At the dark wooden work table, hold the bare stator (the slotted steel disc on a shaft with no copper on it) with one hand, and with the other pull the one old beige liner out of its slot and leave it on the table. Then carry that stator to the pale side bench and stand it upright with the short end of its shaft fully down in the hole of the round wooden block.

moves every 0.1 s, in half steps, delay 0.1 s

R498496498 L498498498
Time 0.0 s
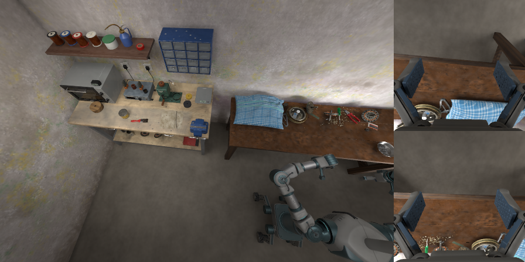C566 R784782277500600499400500506096e834714217 L689787301500600500400500505096e615745275

B503500500
B510499499
B520498498
R500500504 B530498497
B540497496
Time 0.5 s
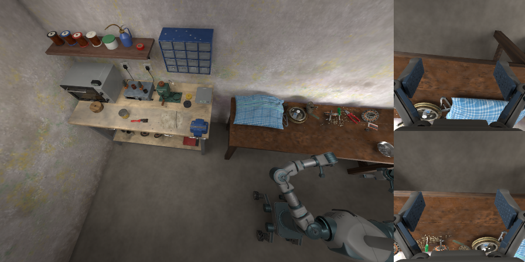C566 R785782282500600499400500506096e835714220 L690786306500600500400500506096e616745280

B548496495
B555496495
B561496494
B565495493
B567495493
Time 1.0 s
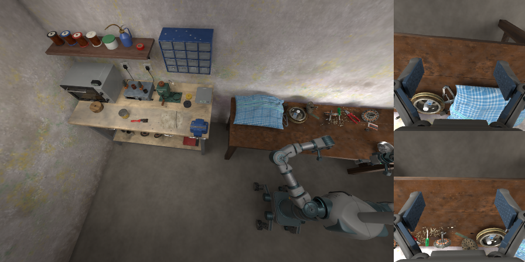C566 R791782309500600499400500508096e839714245 L696787335500600500400500508096e621745308

B568495493
B568495493
B566494494
B562495494
B556496495
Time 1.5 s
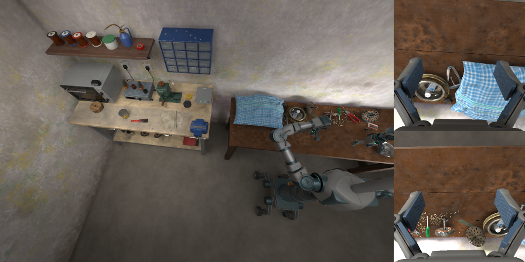C566 R799782344500600499401500511096e845714277 L705787372500600500401500510096e629745346

B550496495
B542497496
B534498497
B524498497
B514499498
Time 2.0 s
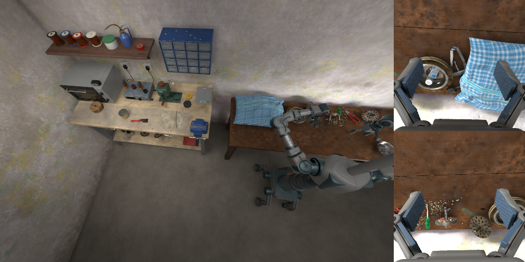C566 R804782366500600499401500512096e850714300 L711787395500600500401500512096e635745373

hold
hold
hold
hold
hold
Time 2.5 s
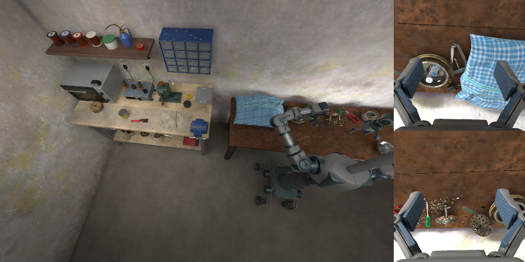C566 R805782367500600499401500512096e851714303 L712786397500600500401500512096e636745377

hold
hold
hold
R502496500
R512496504504504500500
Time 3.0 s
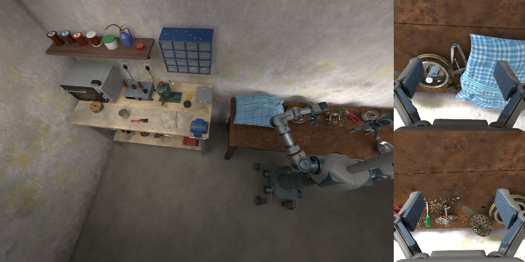C566 R805782367500600499401500512096e851714303 L712787397500600500401500512096e636745377

R528494509510512502500
R544490513514518504500
R561490518518522503500
R575492522522526505500
R587498521526532505500
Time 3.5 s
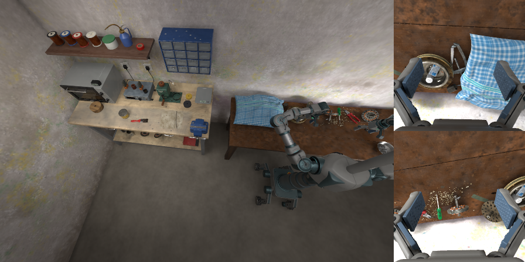C566 R814781371498600509403496524096e856720297 L712787397500600500401500512096e636745377

R597504521526534507500
R599514523526536509500
R595526527528538511500e539596463
R585538531528536513500e533606473
R569550538526534515500
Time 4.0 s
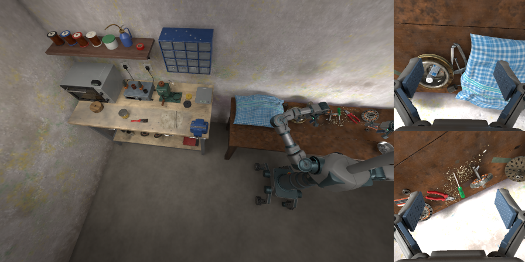C566 R842786379495593536418476552096e868742284 L712787397500600500401500512096e636745377

R551560546522530515500
R528564557522526515500e509622526 Le500502502
R502564568520522515500e501630542
R474560579520516513500e490620564
R451548590520510511500e480606577
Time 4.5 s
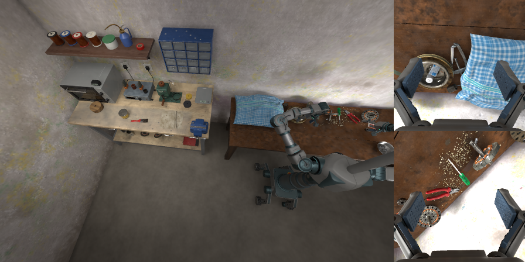C566 R850801392492584554436454562096e872775287 L712787397500600500401500512096e636745376

R431536592518506509500e473592585
R417522589518502507500e467576587
R409508585518498503500e463560587
R406496577518496501500e461544583
R410488565516496501500e462532575
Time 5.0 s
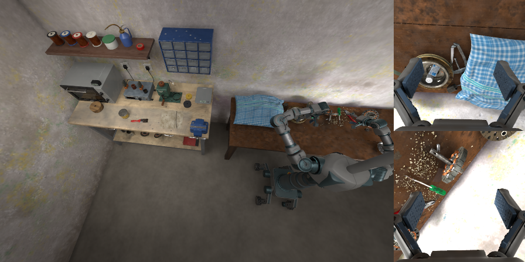C566 R832811417488574567443440556096e865797309 L712787397500600500401500512096e636745376

R420486553514496502500e466522563
R433484540512496500500e470514551
R451484528508496500500e477508537
R470488513506498500500
R488494504
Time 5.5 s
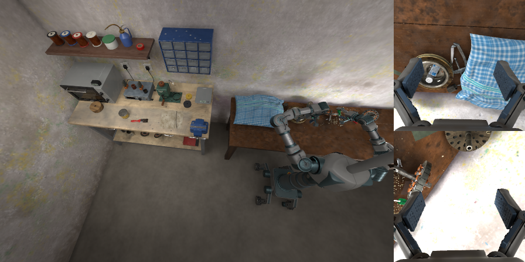C566 R813808431485566574441434547096e857802325 L712787397500600500401500512096e636745377

hold
hold
R498496496
R496496498500498500464 L498498498500500500460
R490504504 L502498502498494498460
R482514513 L508500506494488494460
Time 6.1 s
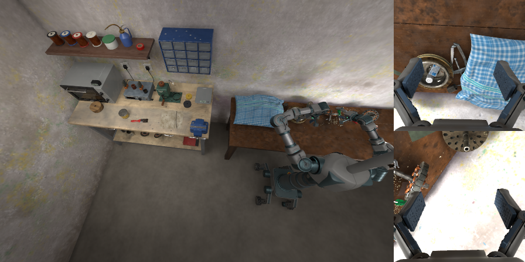C566 R812808431485565575441434546096e856802325 L712787397500600500401500512096e636745377

R473524519 L514500512490480492460
R465530525 L518500513486474490500
R459536529 L522500515486472490500
R457540533 L524500515486470488500
R455542535 L524500515486470488500
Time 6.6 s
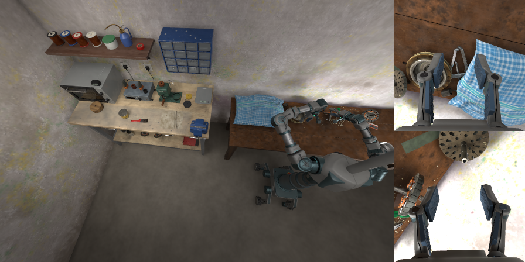C566 R805815437484565574441434545060e850807331 L717787400507599491400507493045e639747378

R455542537 L522502515484470489500
R459542537 L525502517484470489500
R465542537 L525500517486470488500
R475538533 L522500515488472490500
R483530527 L518500511488474490500
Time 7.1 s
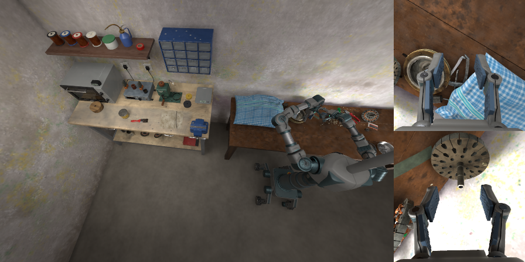C566 R794828448484565574440434545060e839813339 L724788406522596480408513464045e642750381

R489522520 L514498510490480492500
R490514514 L510498506494486494500
R494506506 Le506498502
Re498494506 L500498498500498498500
hold
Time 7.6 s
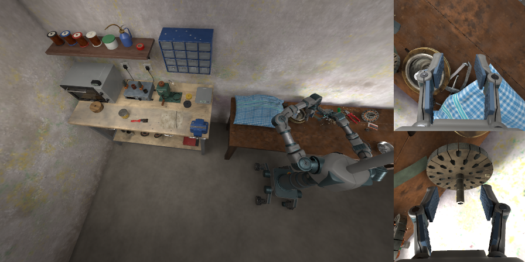C566 R791834454484565574440434545060e834816342 L728789408530592477416515448045e643752381

hold
hold
hold
R500494498
R498492496 L498494496
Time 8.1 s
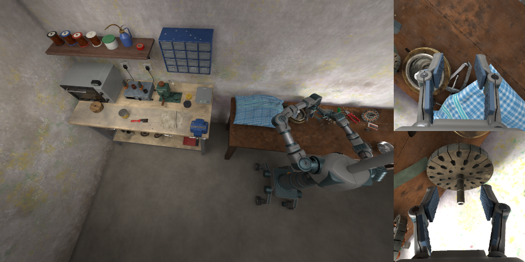C566 R791834454484565574441434545060e835815342 L727789408531592477416515448045e643752381

hold
hold
hold
R504504514500500500480 L504498502496494498500
R509510530 L510498506494488496500
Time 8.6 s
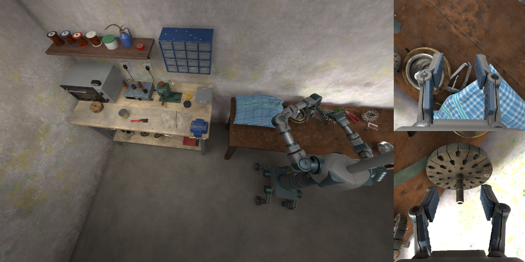C566 R791834453484565574441434545060e835815342 L727788408531592477416515448045e643751381

R511514540 L516498509490482494500
R513516544 L518498511488478492500
R509516540 L520498513488474490500
R507512534 L522498515488472490500
R507510526 L520500513488474490500
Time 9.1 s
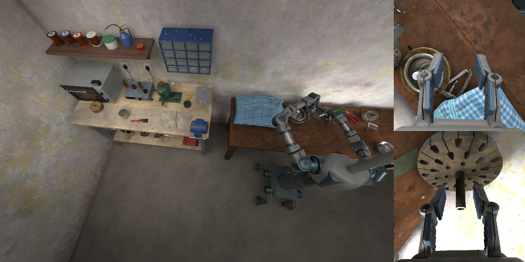C566 R794838464484565574441434545040e829813348 L732789411540588474427514433045e644754382

R507508522500500498460 L516500511490478492500
R502502512 L512498508492484494500
L508496504494490494500
L504498500498494496500
hold
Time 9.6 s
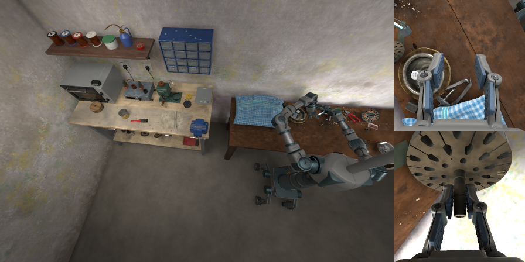C566 R795841469484565574440434545014e826812351 L736789415550583474441511420045e645756383

hold
hold
L500496498
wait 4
R500474496 L506502498498496500500
R500450496 L512506500496494498500
R500418496502498502500 L518508499496492496500
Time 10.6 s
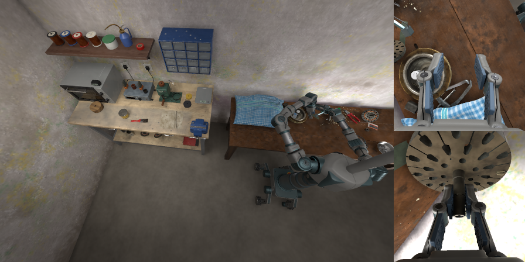C566 R795840469485566574440435546014e826811351 L737789415551582475443511419045e645757383

R494404488 L522508497496490496500
R489406460506492504500e532480491 L526510497494486496500
R480422437506486502500e545492475 L530514501492484494500
R475442419504482502500e549502462 L532518501492484494500
R471458409504480504500e547508457 L532518503492482494500
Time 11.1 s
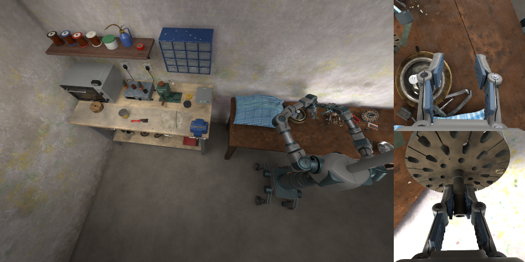C566 R793823462481566572437435543014e833807349 L744793416557579476452508413045e647760384

R471468401504478504500e546510449 L532516503492482492500
R469474395504478502500e546508447 L532516501492482492500
R467478395504478502500e544504445 L528516501494484494500
R467480395504478502500e540502445 L524514501494486494500
R469482401504478504500e536500449 L520510501494488496500
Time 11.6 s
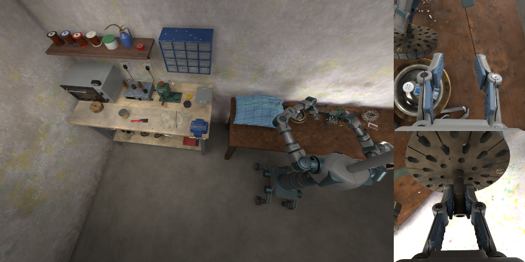C566 R786819436467566568430435529014e846809335 L753799418564574479467503406045e651764385

R473484413502480504500e531496457 L516508499496490496500
R478484433502484502500e521496469 L512504500498492496500
R483482455504490502500e513496480 L508502500
R489486474e508498490 L502502498
R496486490502498504500e502500498 L498498496500498500500
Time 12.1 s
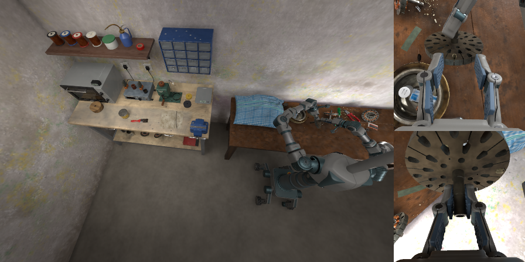C566 R781818415457565562427434518014e854808324 L758802419568571482474500403045e653766386

Re498500500
hold
hold
hold
R498490496502500504500 L498496498
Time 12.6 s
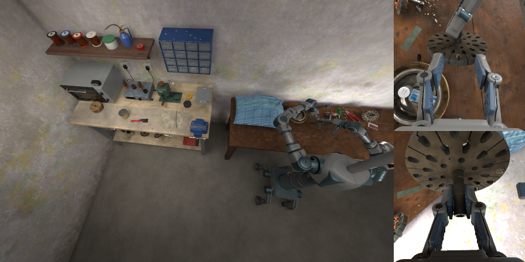C566 R780817415456565562427434517014e854808324 L758802419568571482475500403045e653766386

L504502496500500498472
R498490496 L514512492502500496500
L520522489506500496500
L522524489506500496500
L518520491504498496500
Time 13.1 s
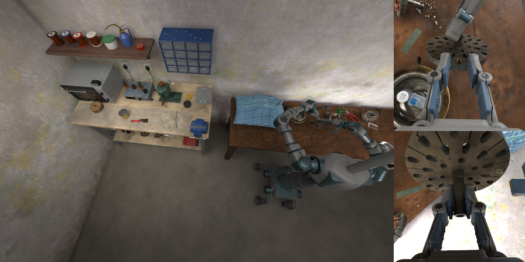C566 R780817415456564563427433517014e854808323 L761805418569570483475502403019e654768386

L514516494504498496500
L506512494
L500508496
L498504496
hold
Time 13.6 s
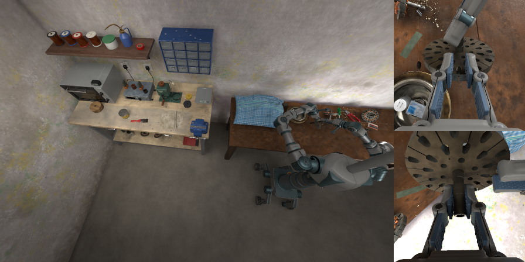C566 R780817415456564563427433517014e854808323 L765810417571569486476505403017e655771386

hold
L496498496500500500483
hold
hold
hold
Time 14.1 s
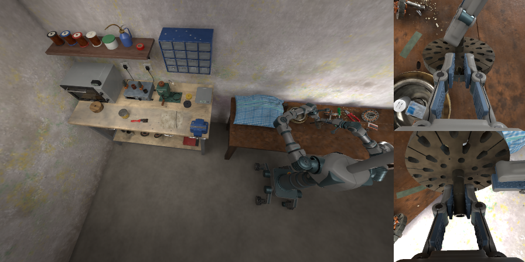C566 R780817415456564563427434517014e854808323 L765811417571569486476505403007e655771386

L498494498
L502490496
L508482494
L512478492
L514476490
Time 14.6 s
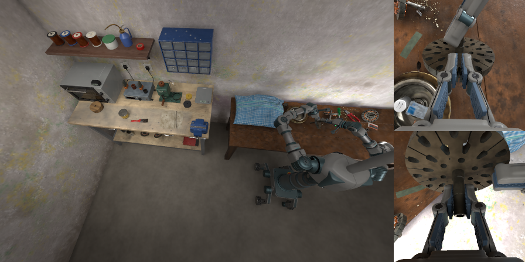C566 R780817415456564563427433516014e854808323 L765810417571569486476504403006e656770387

R496494496500500502500 L514476490
L512478492
L508484494
hold
hold
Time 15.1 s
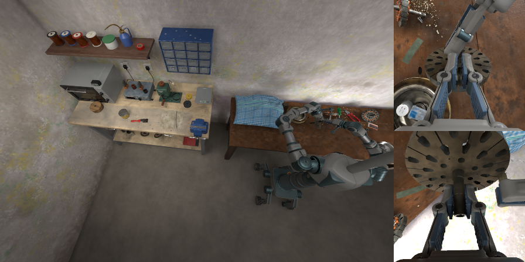C566 R780817415455564563428433517014e854808323 L769806416571569486476505403006e659768387

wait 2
R498490494
L496494496
hold
L496494496
hold
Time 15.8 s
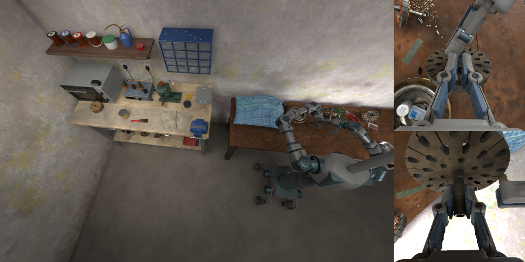C566 R780817415455564563428433517014e854808323 L769805416571569486476505403006e659768387

hold
L480488499504506504500
L462478499508512510500e492480498
L448472500510518514500e490466496
R498488494 L440474498513522518500e492466496
R506480490 L440494492515524522500e496478498
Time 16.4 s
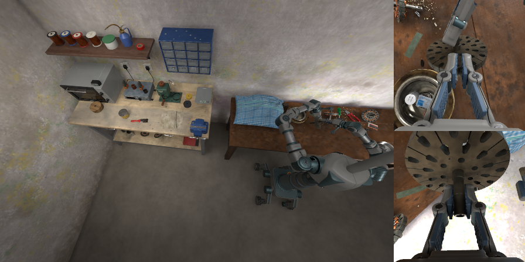C566 R780817415455564563428433517014e854808323 L761801416564575483466508406006e656764386

R513474484 L445520482515524524500
R523464479 L453540473517524523500
R527458475 L457550467517526523500
R531448469 L461562461515526524500
R529442465500500504500 L463570461515524524500
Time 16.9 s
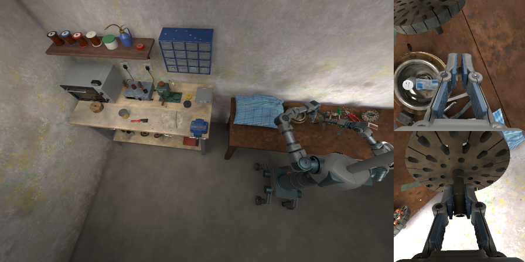C566 R786811410455564562428433517014e858804320 L748810411543589483444512418006e652760385

R521434463 L465574461517524521500
R513430466 L465576459517526521500
R503426466 L467578457517526523500
R495426466500502504500 L467578457515524524500e520510505
R491426468e504472510 L469578459515524522500e522508505
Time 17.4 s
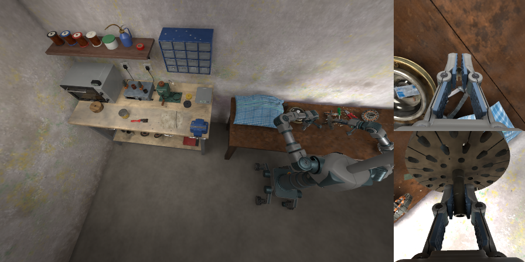C566 R791797402455564562428433517014e864795315 L740830402522597489426509434006e652762386

R487428468e502474514 L471574461515524520500
R487428470502500504500e500478514 L473566465513520518500
R487434472e497482518 L477556471511516516500
R487442476e497482516 L483542479508512510500
R489452480500500504500 L490534486506506506500
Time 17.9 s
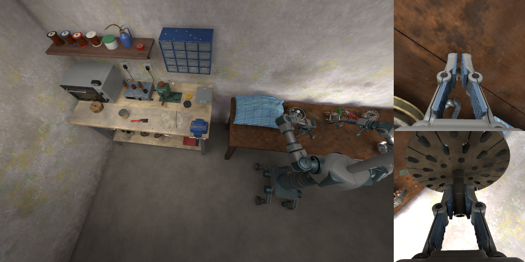C566 R788779394455564562429432518014e865788318 L733851392502600499413501451006e658765387

R491460484 L494526492502502502500
R494468488 L498522496
L498510498
L498500498
R498492496
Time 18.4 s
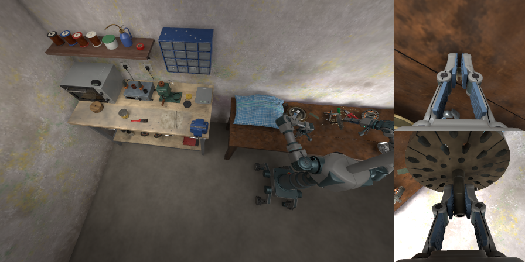C566 R787773392454564562429432518014e864785321 L732857391501600500412500453006e659769387

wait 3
R496490496 L498498498
R494488494
L498498500
hold
L498498498
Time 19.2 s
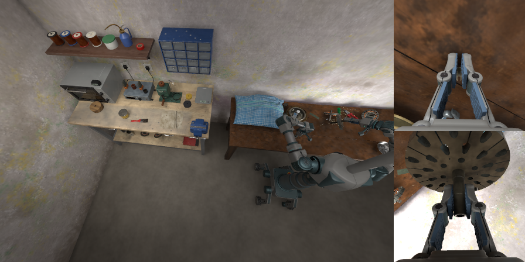C566 R787773392454564562429432518014e864785321 L732857391501600500412501453006e659769387

hold
L498498498500500500524
hold
hold
hold
hold
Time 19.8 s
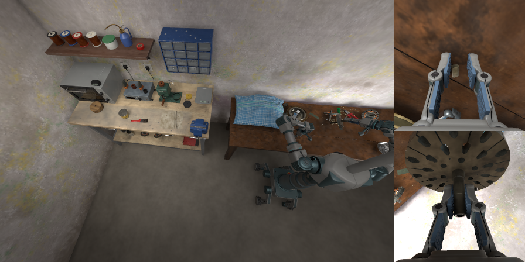C566 R787773392454564562429432518014e864785321 L732857391500600500412500453029e660769387

hold
L498486496
L498462496
L498438498502508500500
L496424498504522498500
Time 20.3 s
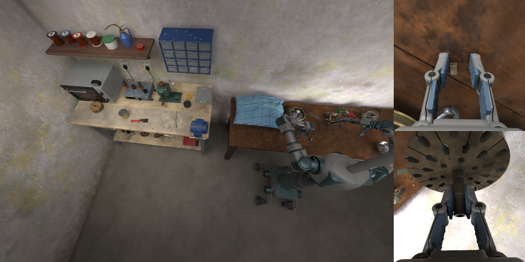C566 R787773392454564562429432518014e864785321 L732854391500600500412500453030e659767387

L494422500506532498540
L492426502506536498540
R498492496 L494434502506536498540
L494438502506536498540
L494440500506538498538
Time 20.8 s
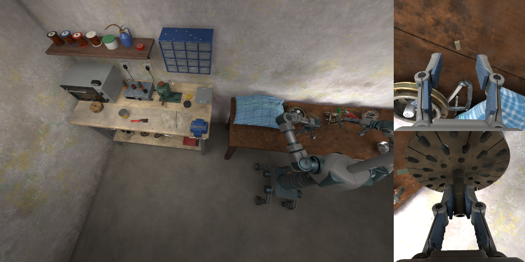C566 R787773392454564562429432518014e864785321 L731835392503600505402504479059e654756385

L494440500506538498500e486470490
L492442500506538500500e488470490
L494442502506538498500e488476490
L494442502506538498500
L494442500506538498500
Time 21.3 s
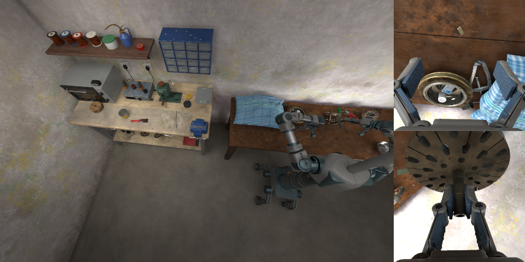C566 R787773392454564562429432518014e864785321 L730820393507599509401506515096e649748382

L494444500506538498500
L492446500506536498500
L494444500506536498500
L494444500506538498500
L494444500506538498500
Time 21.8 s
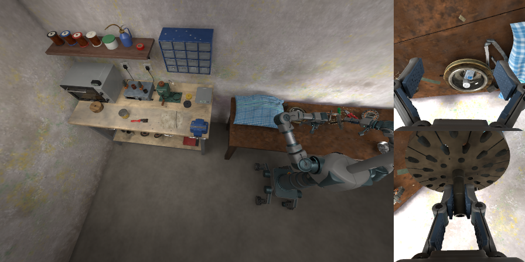C566 R787773392454564562429432518014e864785321 L729805394513599511413506548096e643744379

L494446500506538498500e490484490
L494446502506538498500
L494444500506538498500
L492444500506538498500
L492444500506538498500
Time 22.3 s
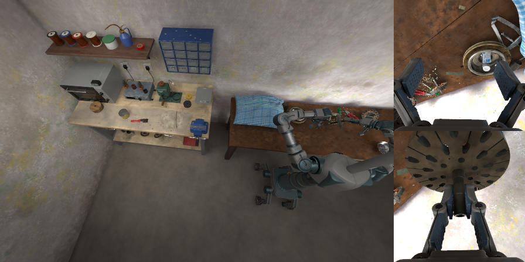C566 R787773392454564562429432518014e864785321 L728791394518598511435504576096e639740376

L494446500506536498500
L494452500506532498500
R498490496 L496460498504526498500
L496468498504520498500
L496480498502512498500
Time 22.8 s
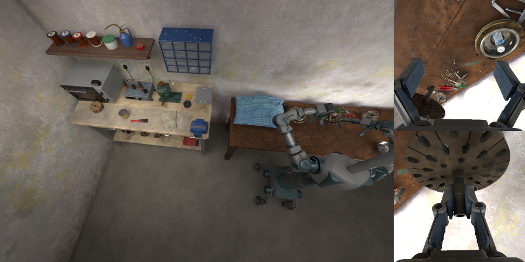C566 R787773392454564562429432518014e864785321 L727778395523597509462501593096e637739375

hold
hold
L498496496502500500500
hold
hold
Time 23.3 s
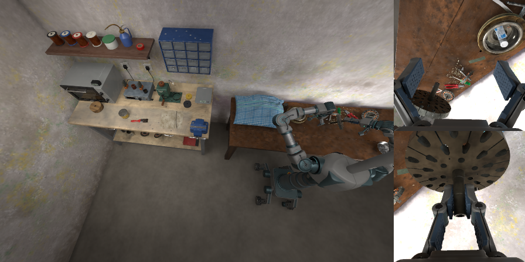C566 R787773392454564562429432518014e864785321 L727776395525597509467500595096e637738375

L496498496500500500500
hold
L496498496
L496498496e504496500
hold
hold
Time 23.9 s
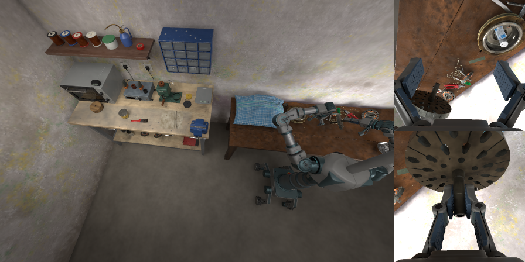C566 R787773392454564562429432518014e864785321 L727776395524597509467500595096e637738374

hold
B500501500
B499503500
B498507500
B497511500
B496515500
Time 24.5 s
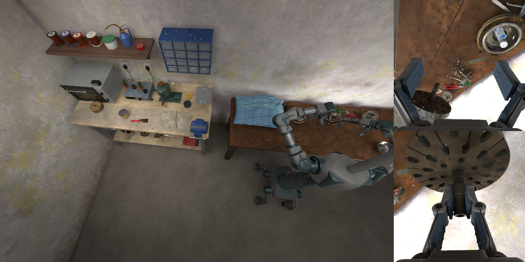C566 R786773392454564562429432518014e863785321 L726776395524597509467500595096e635738374

B494519500
B493523500
B493526500
B492529500
B491532500
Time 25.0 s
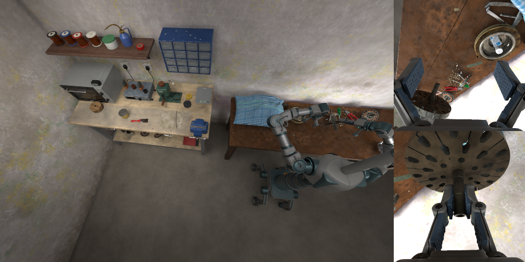C566 R774773390454564562429432518014e851785320 L714776393524597509467500595096e623738372

B490535500
B489539500
B488542500
B487546500
B486549500
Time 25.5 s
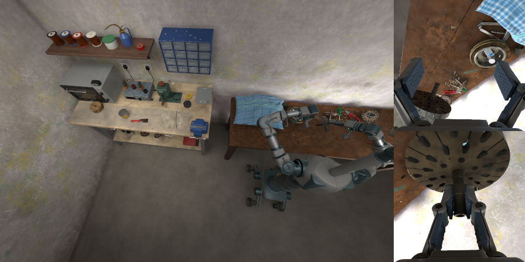C566 R755773387454564562429432518014e831785317 L695776390524597509467500595096e603738369

B485551500
B485553500
B484556500
B484559500
B483561500
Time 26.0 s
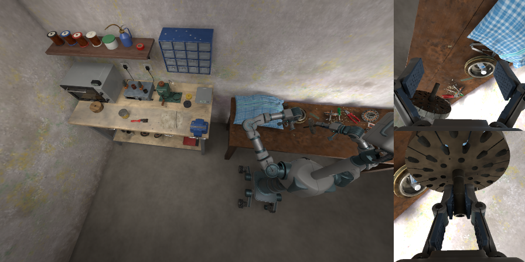C566 R725773382454564562429432518014e802785312 L665776386524597509467500595096e575738364

B482563500
B481565500
B481567500
B481568500
B481569500
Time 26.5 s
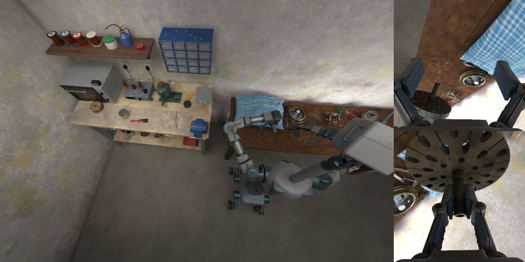C566 R690773377454564562429432518014e767785307 L630776380524597509467500595096e539738359

B480571500
B479572500
B479573500
B480573500
B479574500
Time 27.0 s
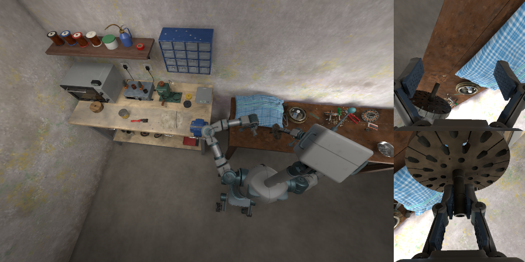C566 R651773370454564562429432518014e728785301 L591776374524597509467500595096e500738353

B479574500
B479574500
B479573500
B479573501
B479573501
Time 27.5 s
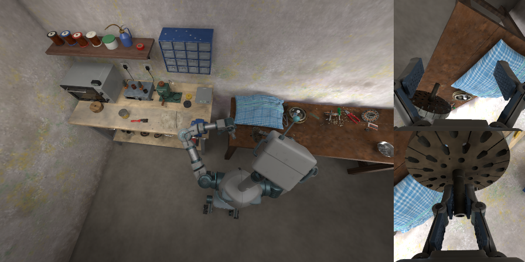C566 R609773364454564562429432518014e687785294 L549776368524597509467500595096e459738346

B480572500
B480571500
B480571500
B480569500
B481568500
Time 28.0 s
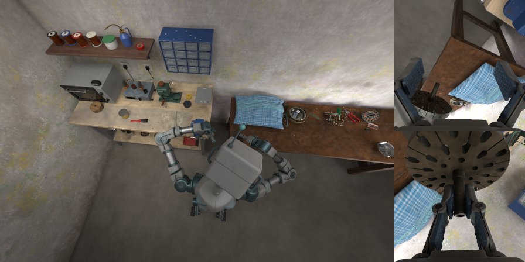C566 R569773358454564562429432518014e647785288 L509776361524597509467500594096e419738340

B482566500
B482564500
B482562500
B483560500
B484558500
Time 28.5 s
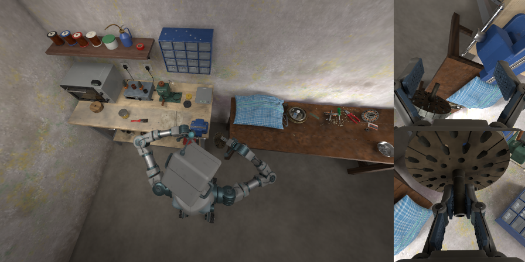C566 R533773352454564562429432518014e610785282 L473776356524597509467500594096e383738334

B485555500
B485553500
B486550500
B486547500
B487544500
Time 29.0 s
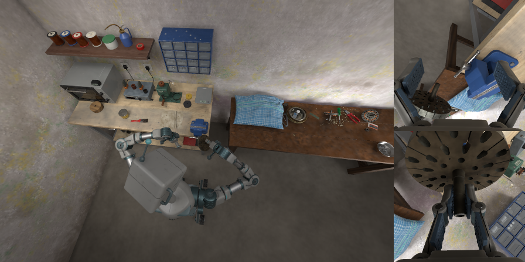C566 R503773348454564562429432518014e580785277 L443776351524597509467500595096e353738330

B488541500
B490538500
B491534500
B491531500
B492528500
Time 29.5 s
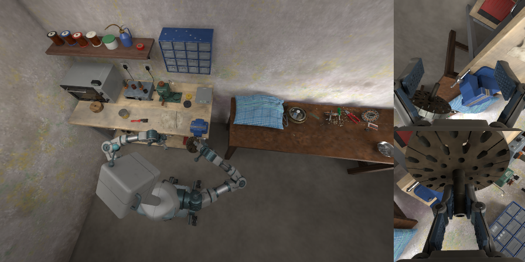C566 R480773344454564562429432518014e558785274 L420776348524597509467500595096e331738326

B493524500
B494520500
B495517500
B496514500
B498510500
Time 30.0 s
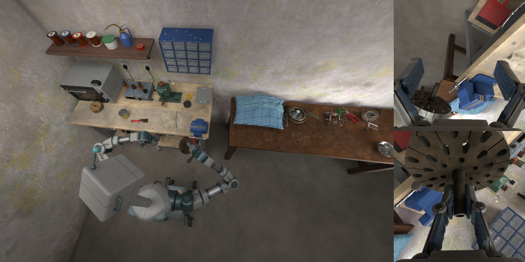C566 R467773342454564562429432518014e545785271 L407776345525597509467500595096e318738324

B499505500
hold
hold
hold
hold
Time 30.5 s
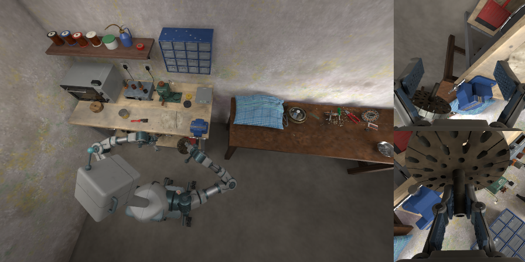C566 R465773342454564562429432518014e542785271 L405776345524597509467500594096e315738324

hold
hold
hold
B504503505
B514511518
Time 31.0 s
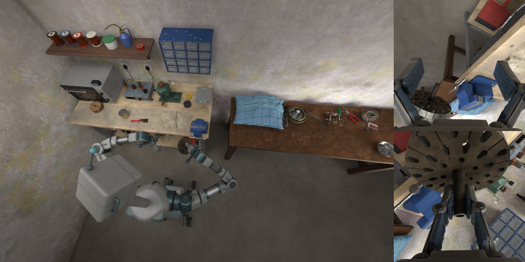C566 R465773342454564562429432518014e542785271 L405776345524597509467500595096e315738324

B525522533
B534531545
B539535552
B538534551
B532528542
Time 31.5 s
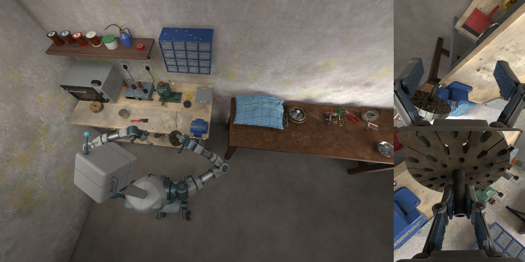C566 R441773364447564555427432509014e525785305 L381776359523597512455500589096e292738326

B521517528
B509505512
B501499503
B500498501
B501501502
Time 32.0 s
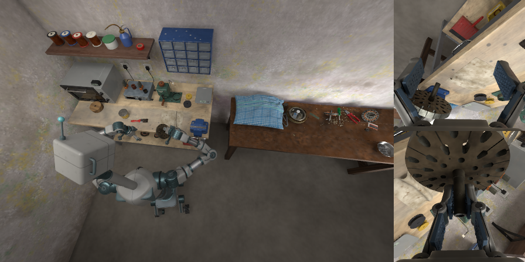C566 R419772376442564550426432502014e512785324 L360776366523596514448500585096e279737327

B502503503
B503505505
B505506506
B506506506
B506505507
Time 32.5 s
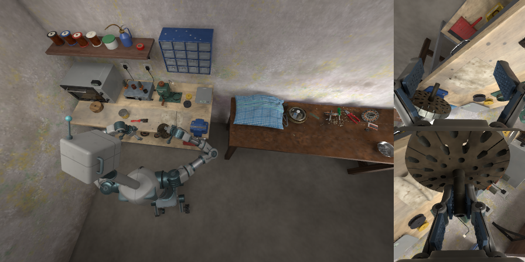C566 R420773378441564549427432501014e510785328 L361776367521597514447500585096e276738326

B506504508
B506505509
B507505509
B508506510
B508506510
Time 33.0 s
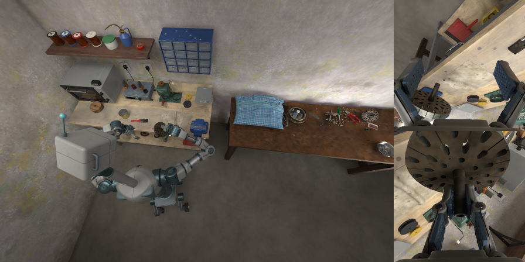C566 R412773382440564548427432499014e504785334 L353776370521597515444500583096e271738326

B508507511
R498490494 B508507511
B509507511
B509507511
B508507511
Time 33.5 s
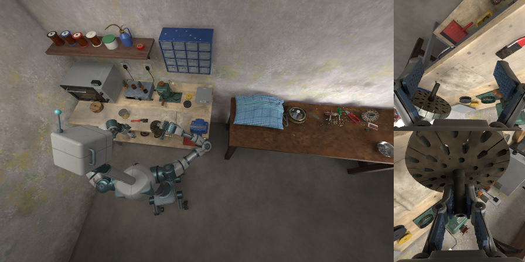C566 R402773387438564545427432496014e497785343 L344776372521597516441500580096e264738325

B508507510
B508506510
B507506510
B507506509
B507506508
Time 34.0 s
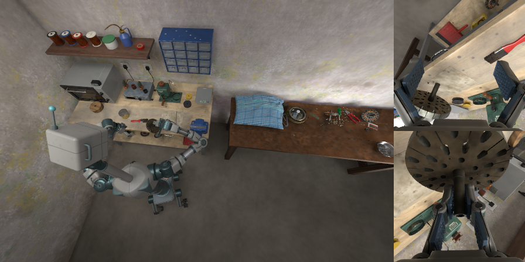C566 R394773391436564543427432493014e490785351 L336776374520597516438500578096e258738324

B506505508
B505504508
B505504507
B504503505
B503503504
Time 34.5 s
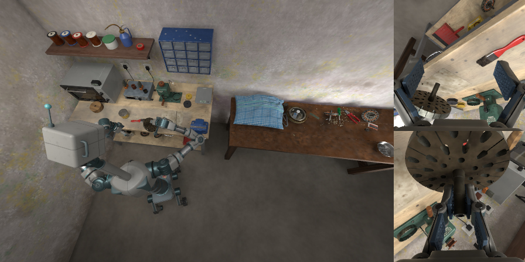C566 R387773394435564541427432491014e484785357 L329776376520597517435500576096e253738323

B503502504
B502502503
hold
hold
B501500500
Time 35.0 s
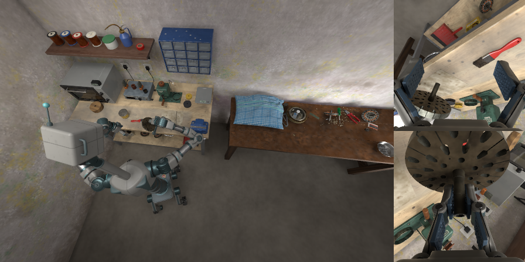C566 R384773396434564540427432490014e482785359 L327776376519597517434500575096e251738323

hold
B501501501
hold
B501501502
B502501503
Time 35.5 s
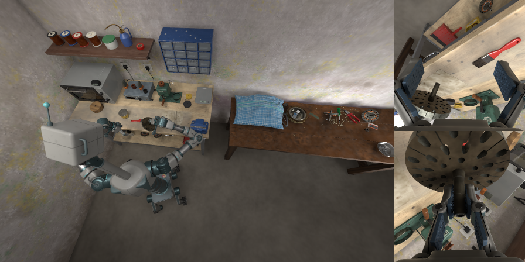C566 R383773396434564540428432490014e481785360 L326776377519597517434500575096e251738323

B502502503
B502502502
B503502503
B503502504
B503502504
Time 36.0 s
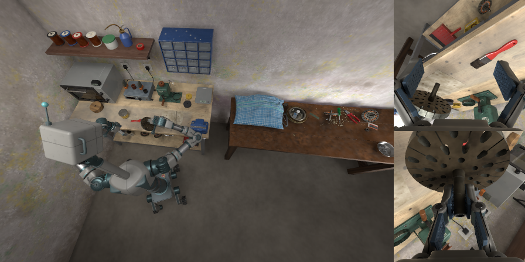C566 R381773397434564539428432489014e479785362 L324776377519597517434500575096e249738323

B503502504
B503503504
B503503504
B504503505
B504503505
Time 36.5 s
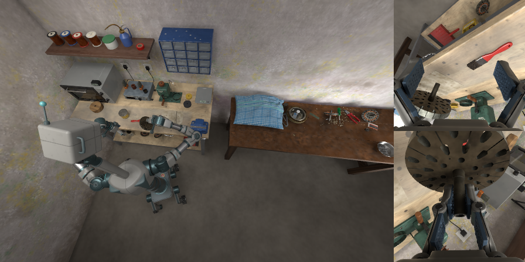C566 R378773398433564538428432488014e476785364 L321776377519597518432499574096e247738322

B504503506
B504503506
R494496506 B495497494
B490495488
B491495489
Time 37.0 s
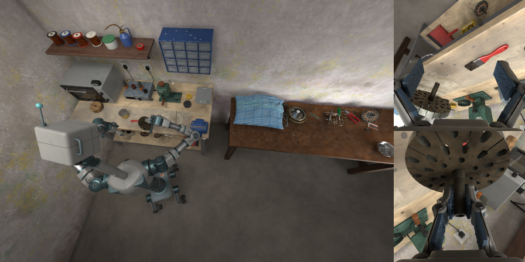C566 R375773398433564538428432488014e475785365 L319776377519596518432500573096e246738322

hold
R504486492
hold
hold
hold
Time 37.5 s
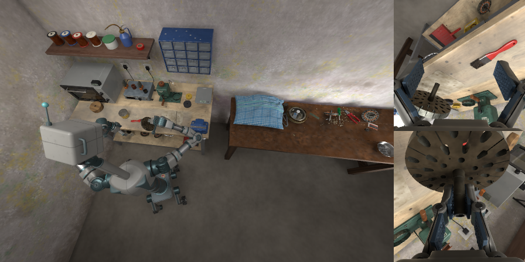C566 R381773397434564539428432489014e479785361 L324776377519597517433500575096e249738322

hold
hold
hold
hold
hold
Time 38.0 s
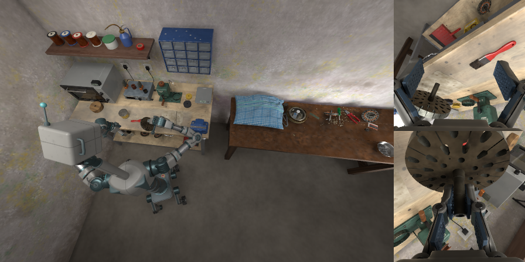C566 R381773397434564539428432489014e479785361 L323776376519597518433500575096e249738322

hold
hold
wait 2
Re502494498
Re516476489
R500490494e525454481
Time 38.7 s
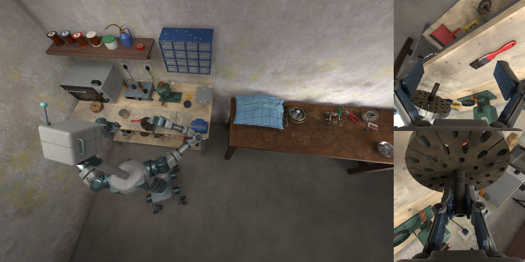C566 R381773397434564539428432489014e480784361 L324776376519597518433500575096e249738322

Re529448477
Re523450481
Re517456483
Re519450481
Re523436475
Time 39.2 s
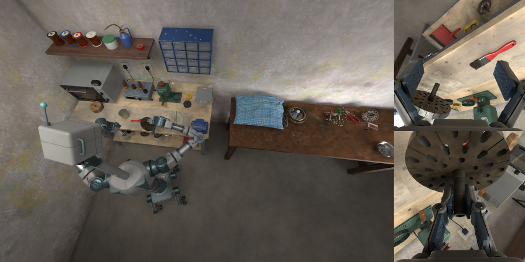C566 R381773396434564539428432489014e485775357 L324776376519597518433500575096e249738322

Re517450481
Re517450481
R498490494e519450479
Re529410465
Re519442475
Re510460486
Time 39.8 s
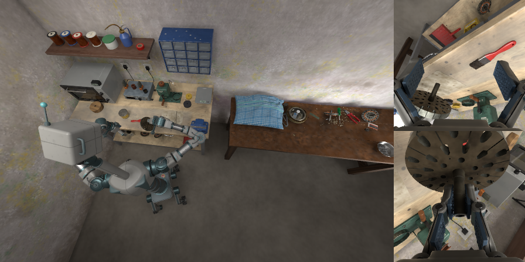C566 R380773397434564539428432489014e487769354 L323776376519597518433500575096e249738322

Re510460486
Re510460486
Re510460486
Re510460486
Re509460484
Re517426471
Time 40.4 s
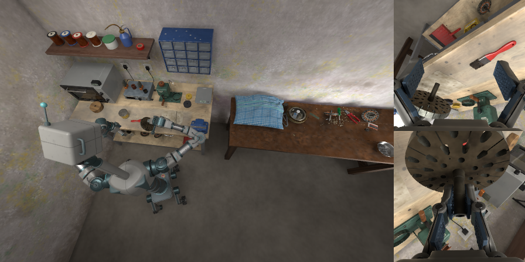C566 R380773396434564539428432489014e487769354 L324776376519597518433500575096e249738322

Re511450480
Re506466488
Re506466488
hold
hold
B500501500
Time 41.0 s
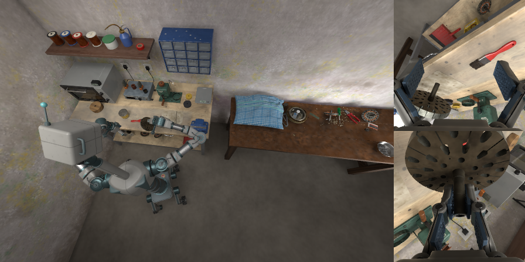C566 R381773397434564539427432489014e488764352 L324776376519597518433500575096e249738322

B502507500
B506520501
B510534502
B513547503
B515554504
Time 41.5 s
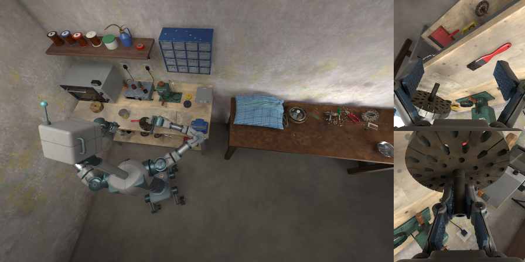C566 R375773397433564539428431489014e480764354 L318776377518597517433499574096e240738321

B515556504
B515553503
B513545503
B510533502
B505518502
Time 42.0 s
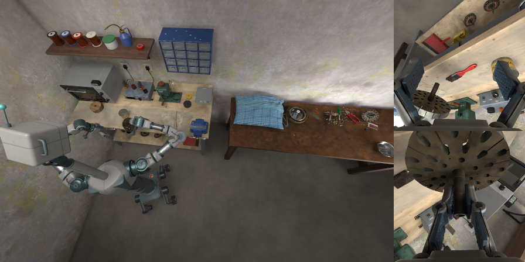C566 R338772396434565538427433488014e449764355 L282776375520596518432500573096e210738319

B503506503
B505501510
B512504522
B519509536
B525514548
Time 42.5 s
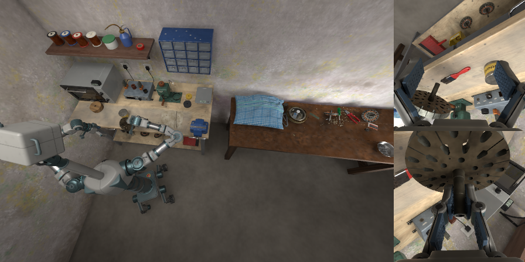C566 R333773398432564536429431486014e442764359 L277775375517597519430499571096e204737319

B530518558
B535520566
B538520571
B539519575
B539518576
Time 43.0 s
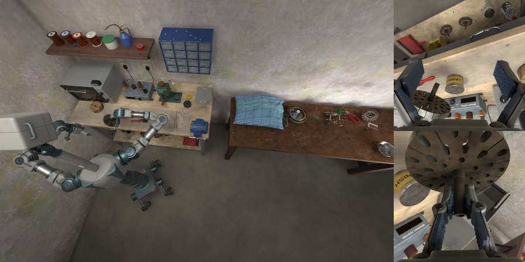C566 R289773409426564520433432470014e404764397 L239776374514597522416500554096e181738301

B538518575
R508490496500500504500 B536518571
B532517564
B528514556
B523511545
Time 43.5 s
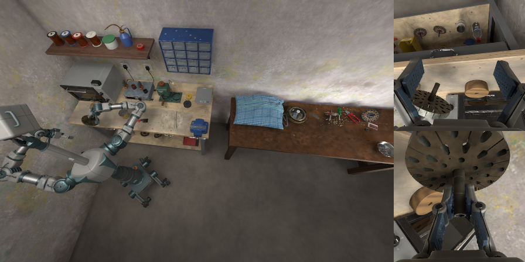C566 R238773411423564500444432453014e354764428 L200776364507597525404500529096e164738278

B517508533
B510505520
hold
hold
hold
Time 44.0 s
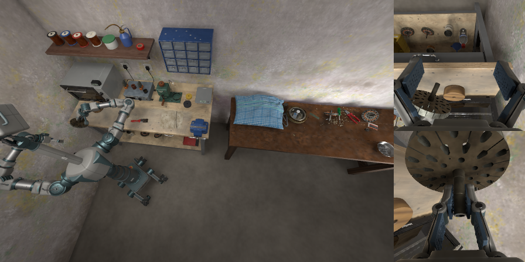C566 R217773406424564492449432447014e331764437 L184776355505596526402500519096e158738267

hold
hold
hold
hold
hold
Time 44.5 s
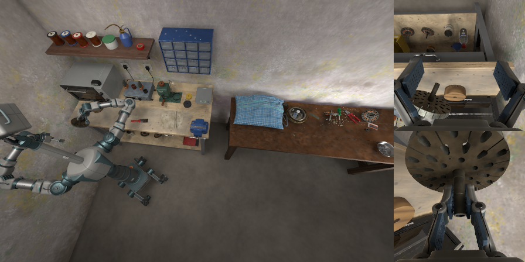C566 R219773407423564491449432447014e332764437 L185776356505597525402500519096e158738268

hold
hold
R500492510500506496500
R499492526504512490500
R495492540506518486500
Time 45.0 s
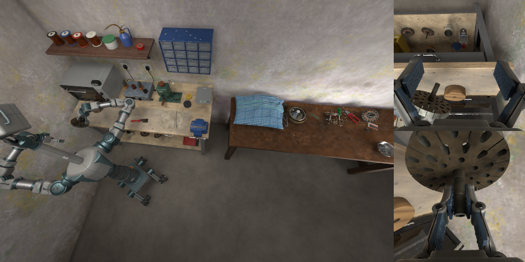C566 R218773408424565493447433448014e331764437 L185776356505597526402500519096e158738268

R492492550505524482500
R492492556507526480500
R492490558509528478500
R492490558509528478500
R492490558509528478500
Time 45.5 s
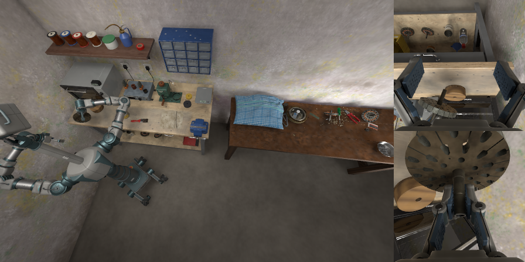C566 R216773422439578514425450457014e319760439 L185776356505597525402500519096e158738268

R494492558509528478500
R494492560509528476500
R492492560509528476500e446476496
R492492562509528478500e446478494
R492492566511528478500e442482492
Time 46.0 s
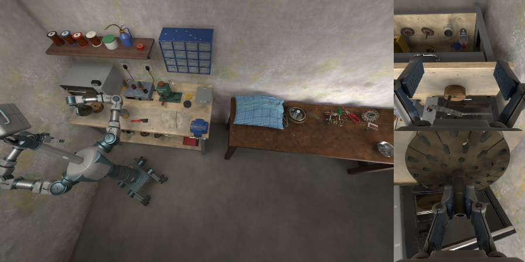C566 R213774440466587534407473475014e305754439 L185776356504597525402500519096e158738268

R490496568511526478500e438484490
R488500572509524480500e440486488
R490504572507520482500e444490488
R494504558506514486500
R495500540506508492500
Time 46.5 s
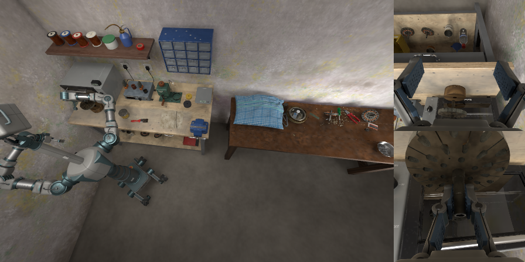C566 R210776460493588546400494496014e291751436 L185776356505597525402500519096e158738268

R501496516504504498500
R502490500
hold
hold
R502490494502500498500
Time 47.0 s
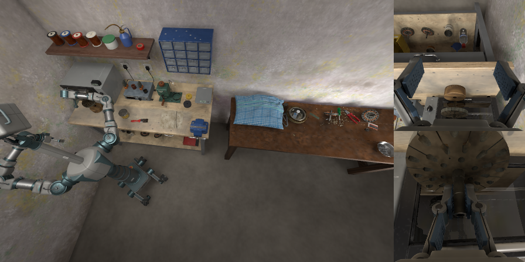C566 R209777467498588548400498500014e288751435 L185776356505597525402500519096e158738268

hold
R502496496500500498500
R504506500496500498500
R504518502
R504524500498500500500
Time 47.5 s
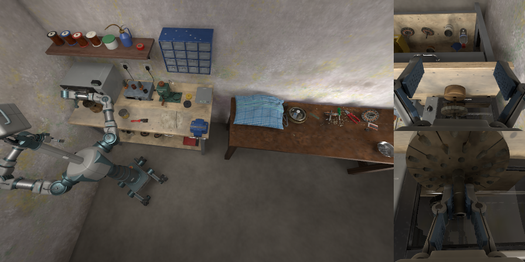C566 R209780467500588547400500500014e287752436 L185776356505597526402500519096e158738268

R504526496
R504528494
R502524494
R502520494
R502512494
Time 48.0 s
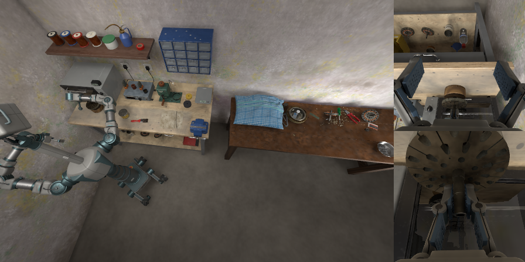C566 R209790468500588547400499500014e289757437 L185776356505597525402500519096e158738268

R502508492e496504500
R502498492e496502498
Re492500498
hold
hold
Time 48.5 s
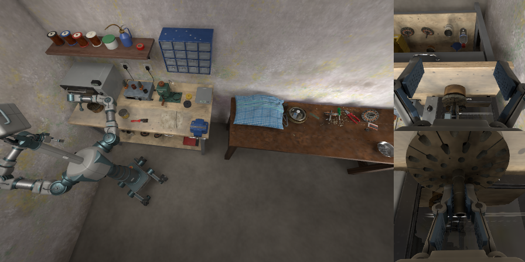C566 R210793468500588547400499500014e289758437 L185776356505597525402500519096e158738268

hold
R502500498500500498536
hold
hold
R500498496
hold
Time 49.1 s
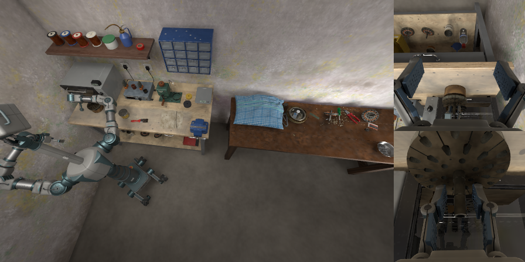C566 R210793468500588547400500500047e289758437 L185776356505597526402500519096e158738268

hold
R502486492500500500540
R501468484500500500540
R501450472500500502540
R505436462500500500537
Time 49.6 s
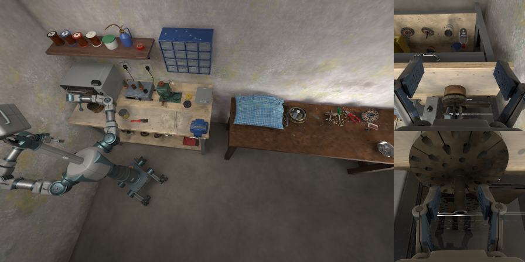C566 R210791467500588547400500500060e289757437 L185776356505597525402500519096e158738268

R523432457e508470496
R547438459500500500500e534460499
R565452462e554458500
R567466468e554462498
R557476476e546476499
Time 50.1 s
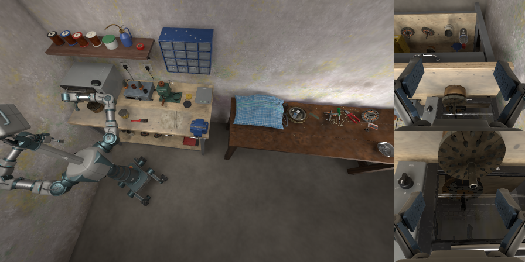C566 R218776457500588547400499500096e296748436 L185776356505597526402500519096e158738268

R541484483e536480497
R526490487e518482495
R512494492
hold
hold
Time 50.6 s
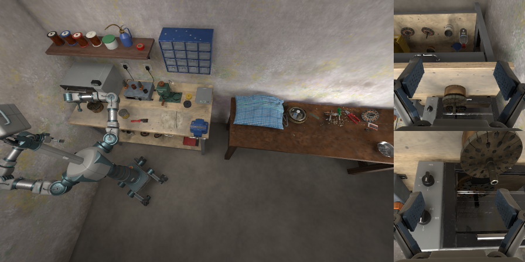C566 R228773453500588547400500500096e306743436 L185776356505597526402500519096e158738268

hold
hold
hold
hold
hold
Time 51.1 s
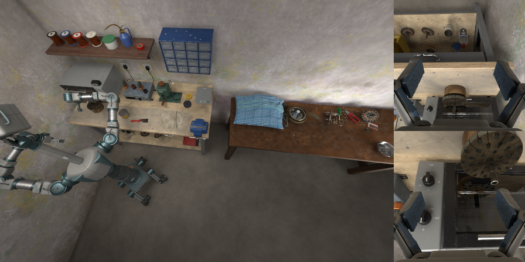C566 R228773453500588547400500500096e306743436 L185776356505597526402500519096e158738268

hold
hold
hold
hold
hold
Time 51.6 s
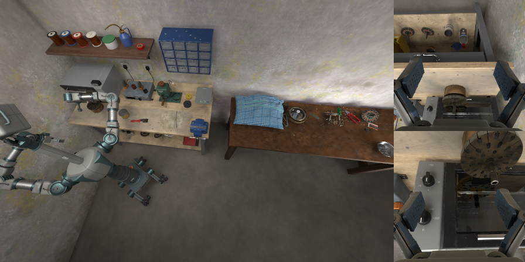C566 R228773453500588547400500500096e305743436 L185776356505597526402500519096e158738268

hold
hold
hold
hold
hold
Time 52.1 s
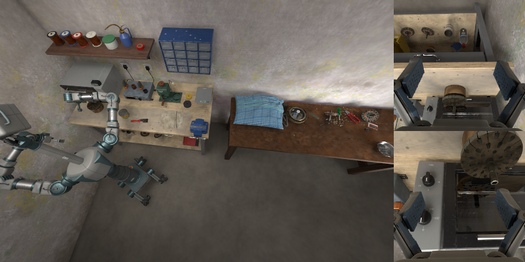C566 R228773453500588547400500500096e305743436 L185776356505597526402500519096e158738268

done
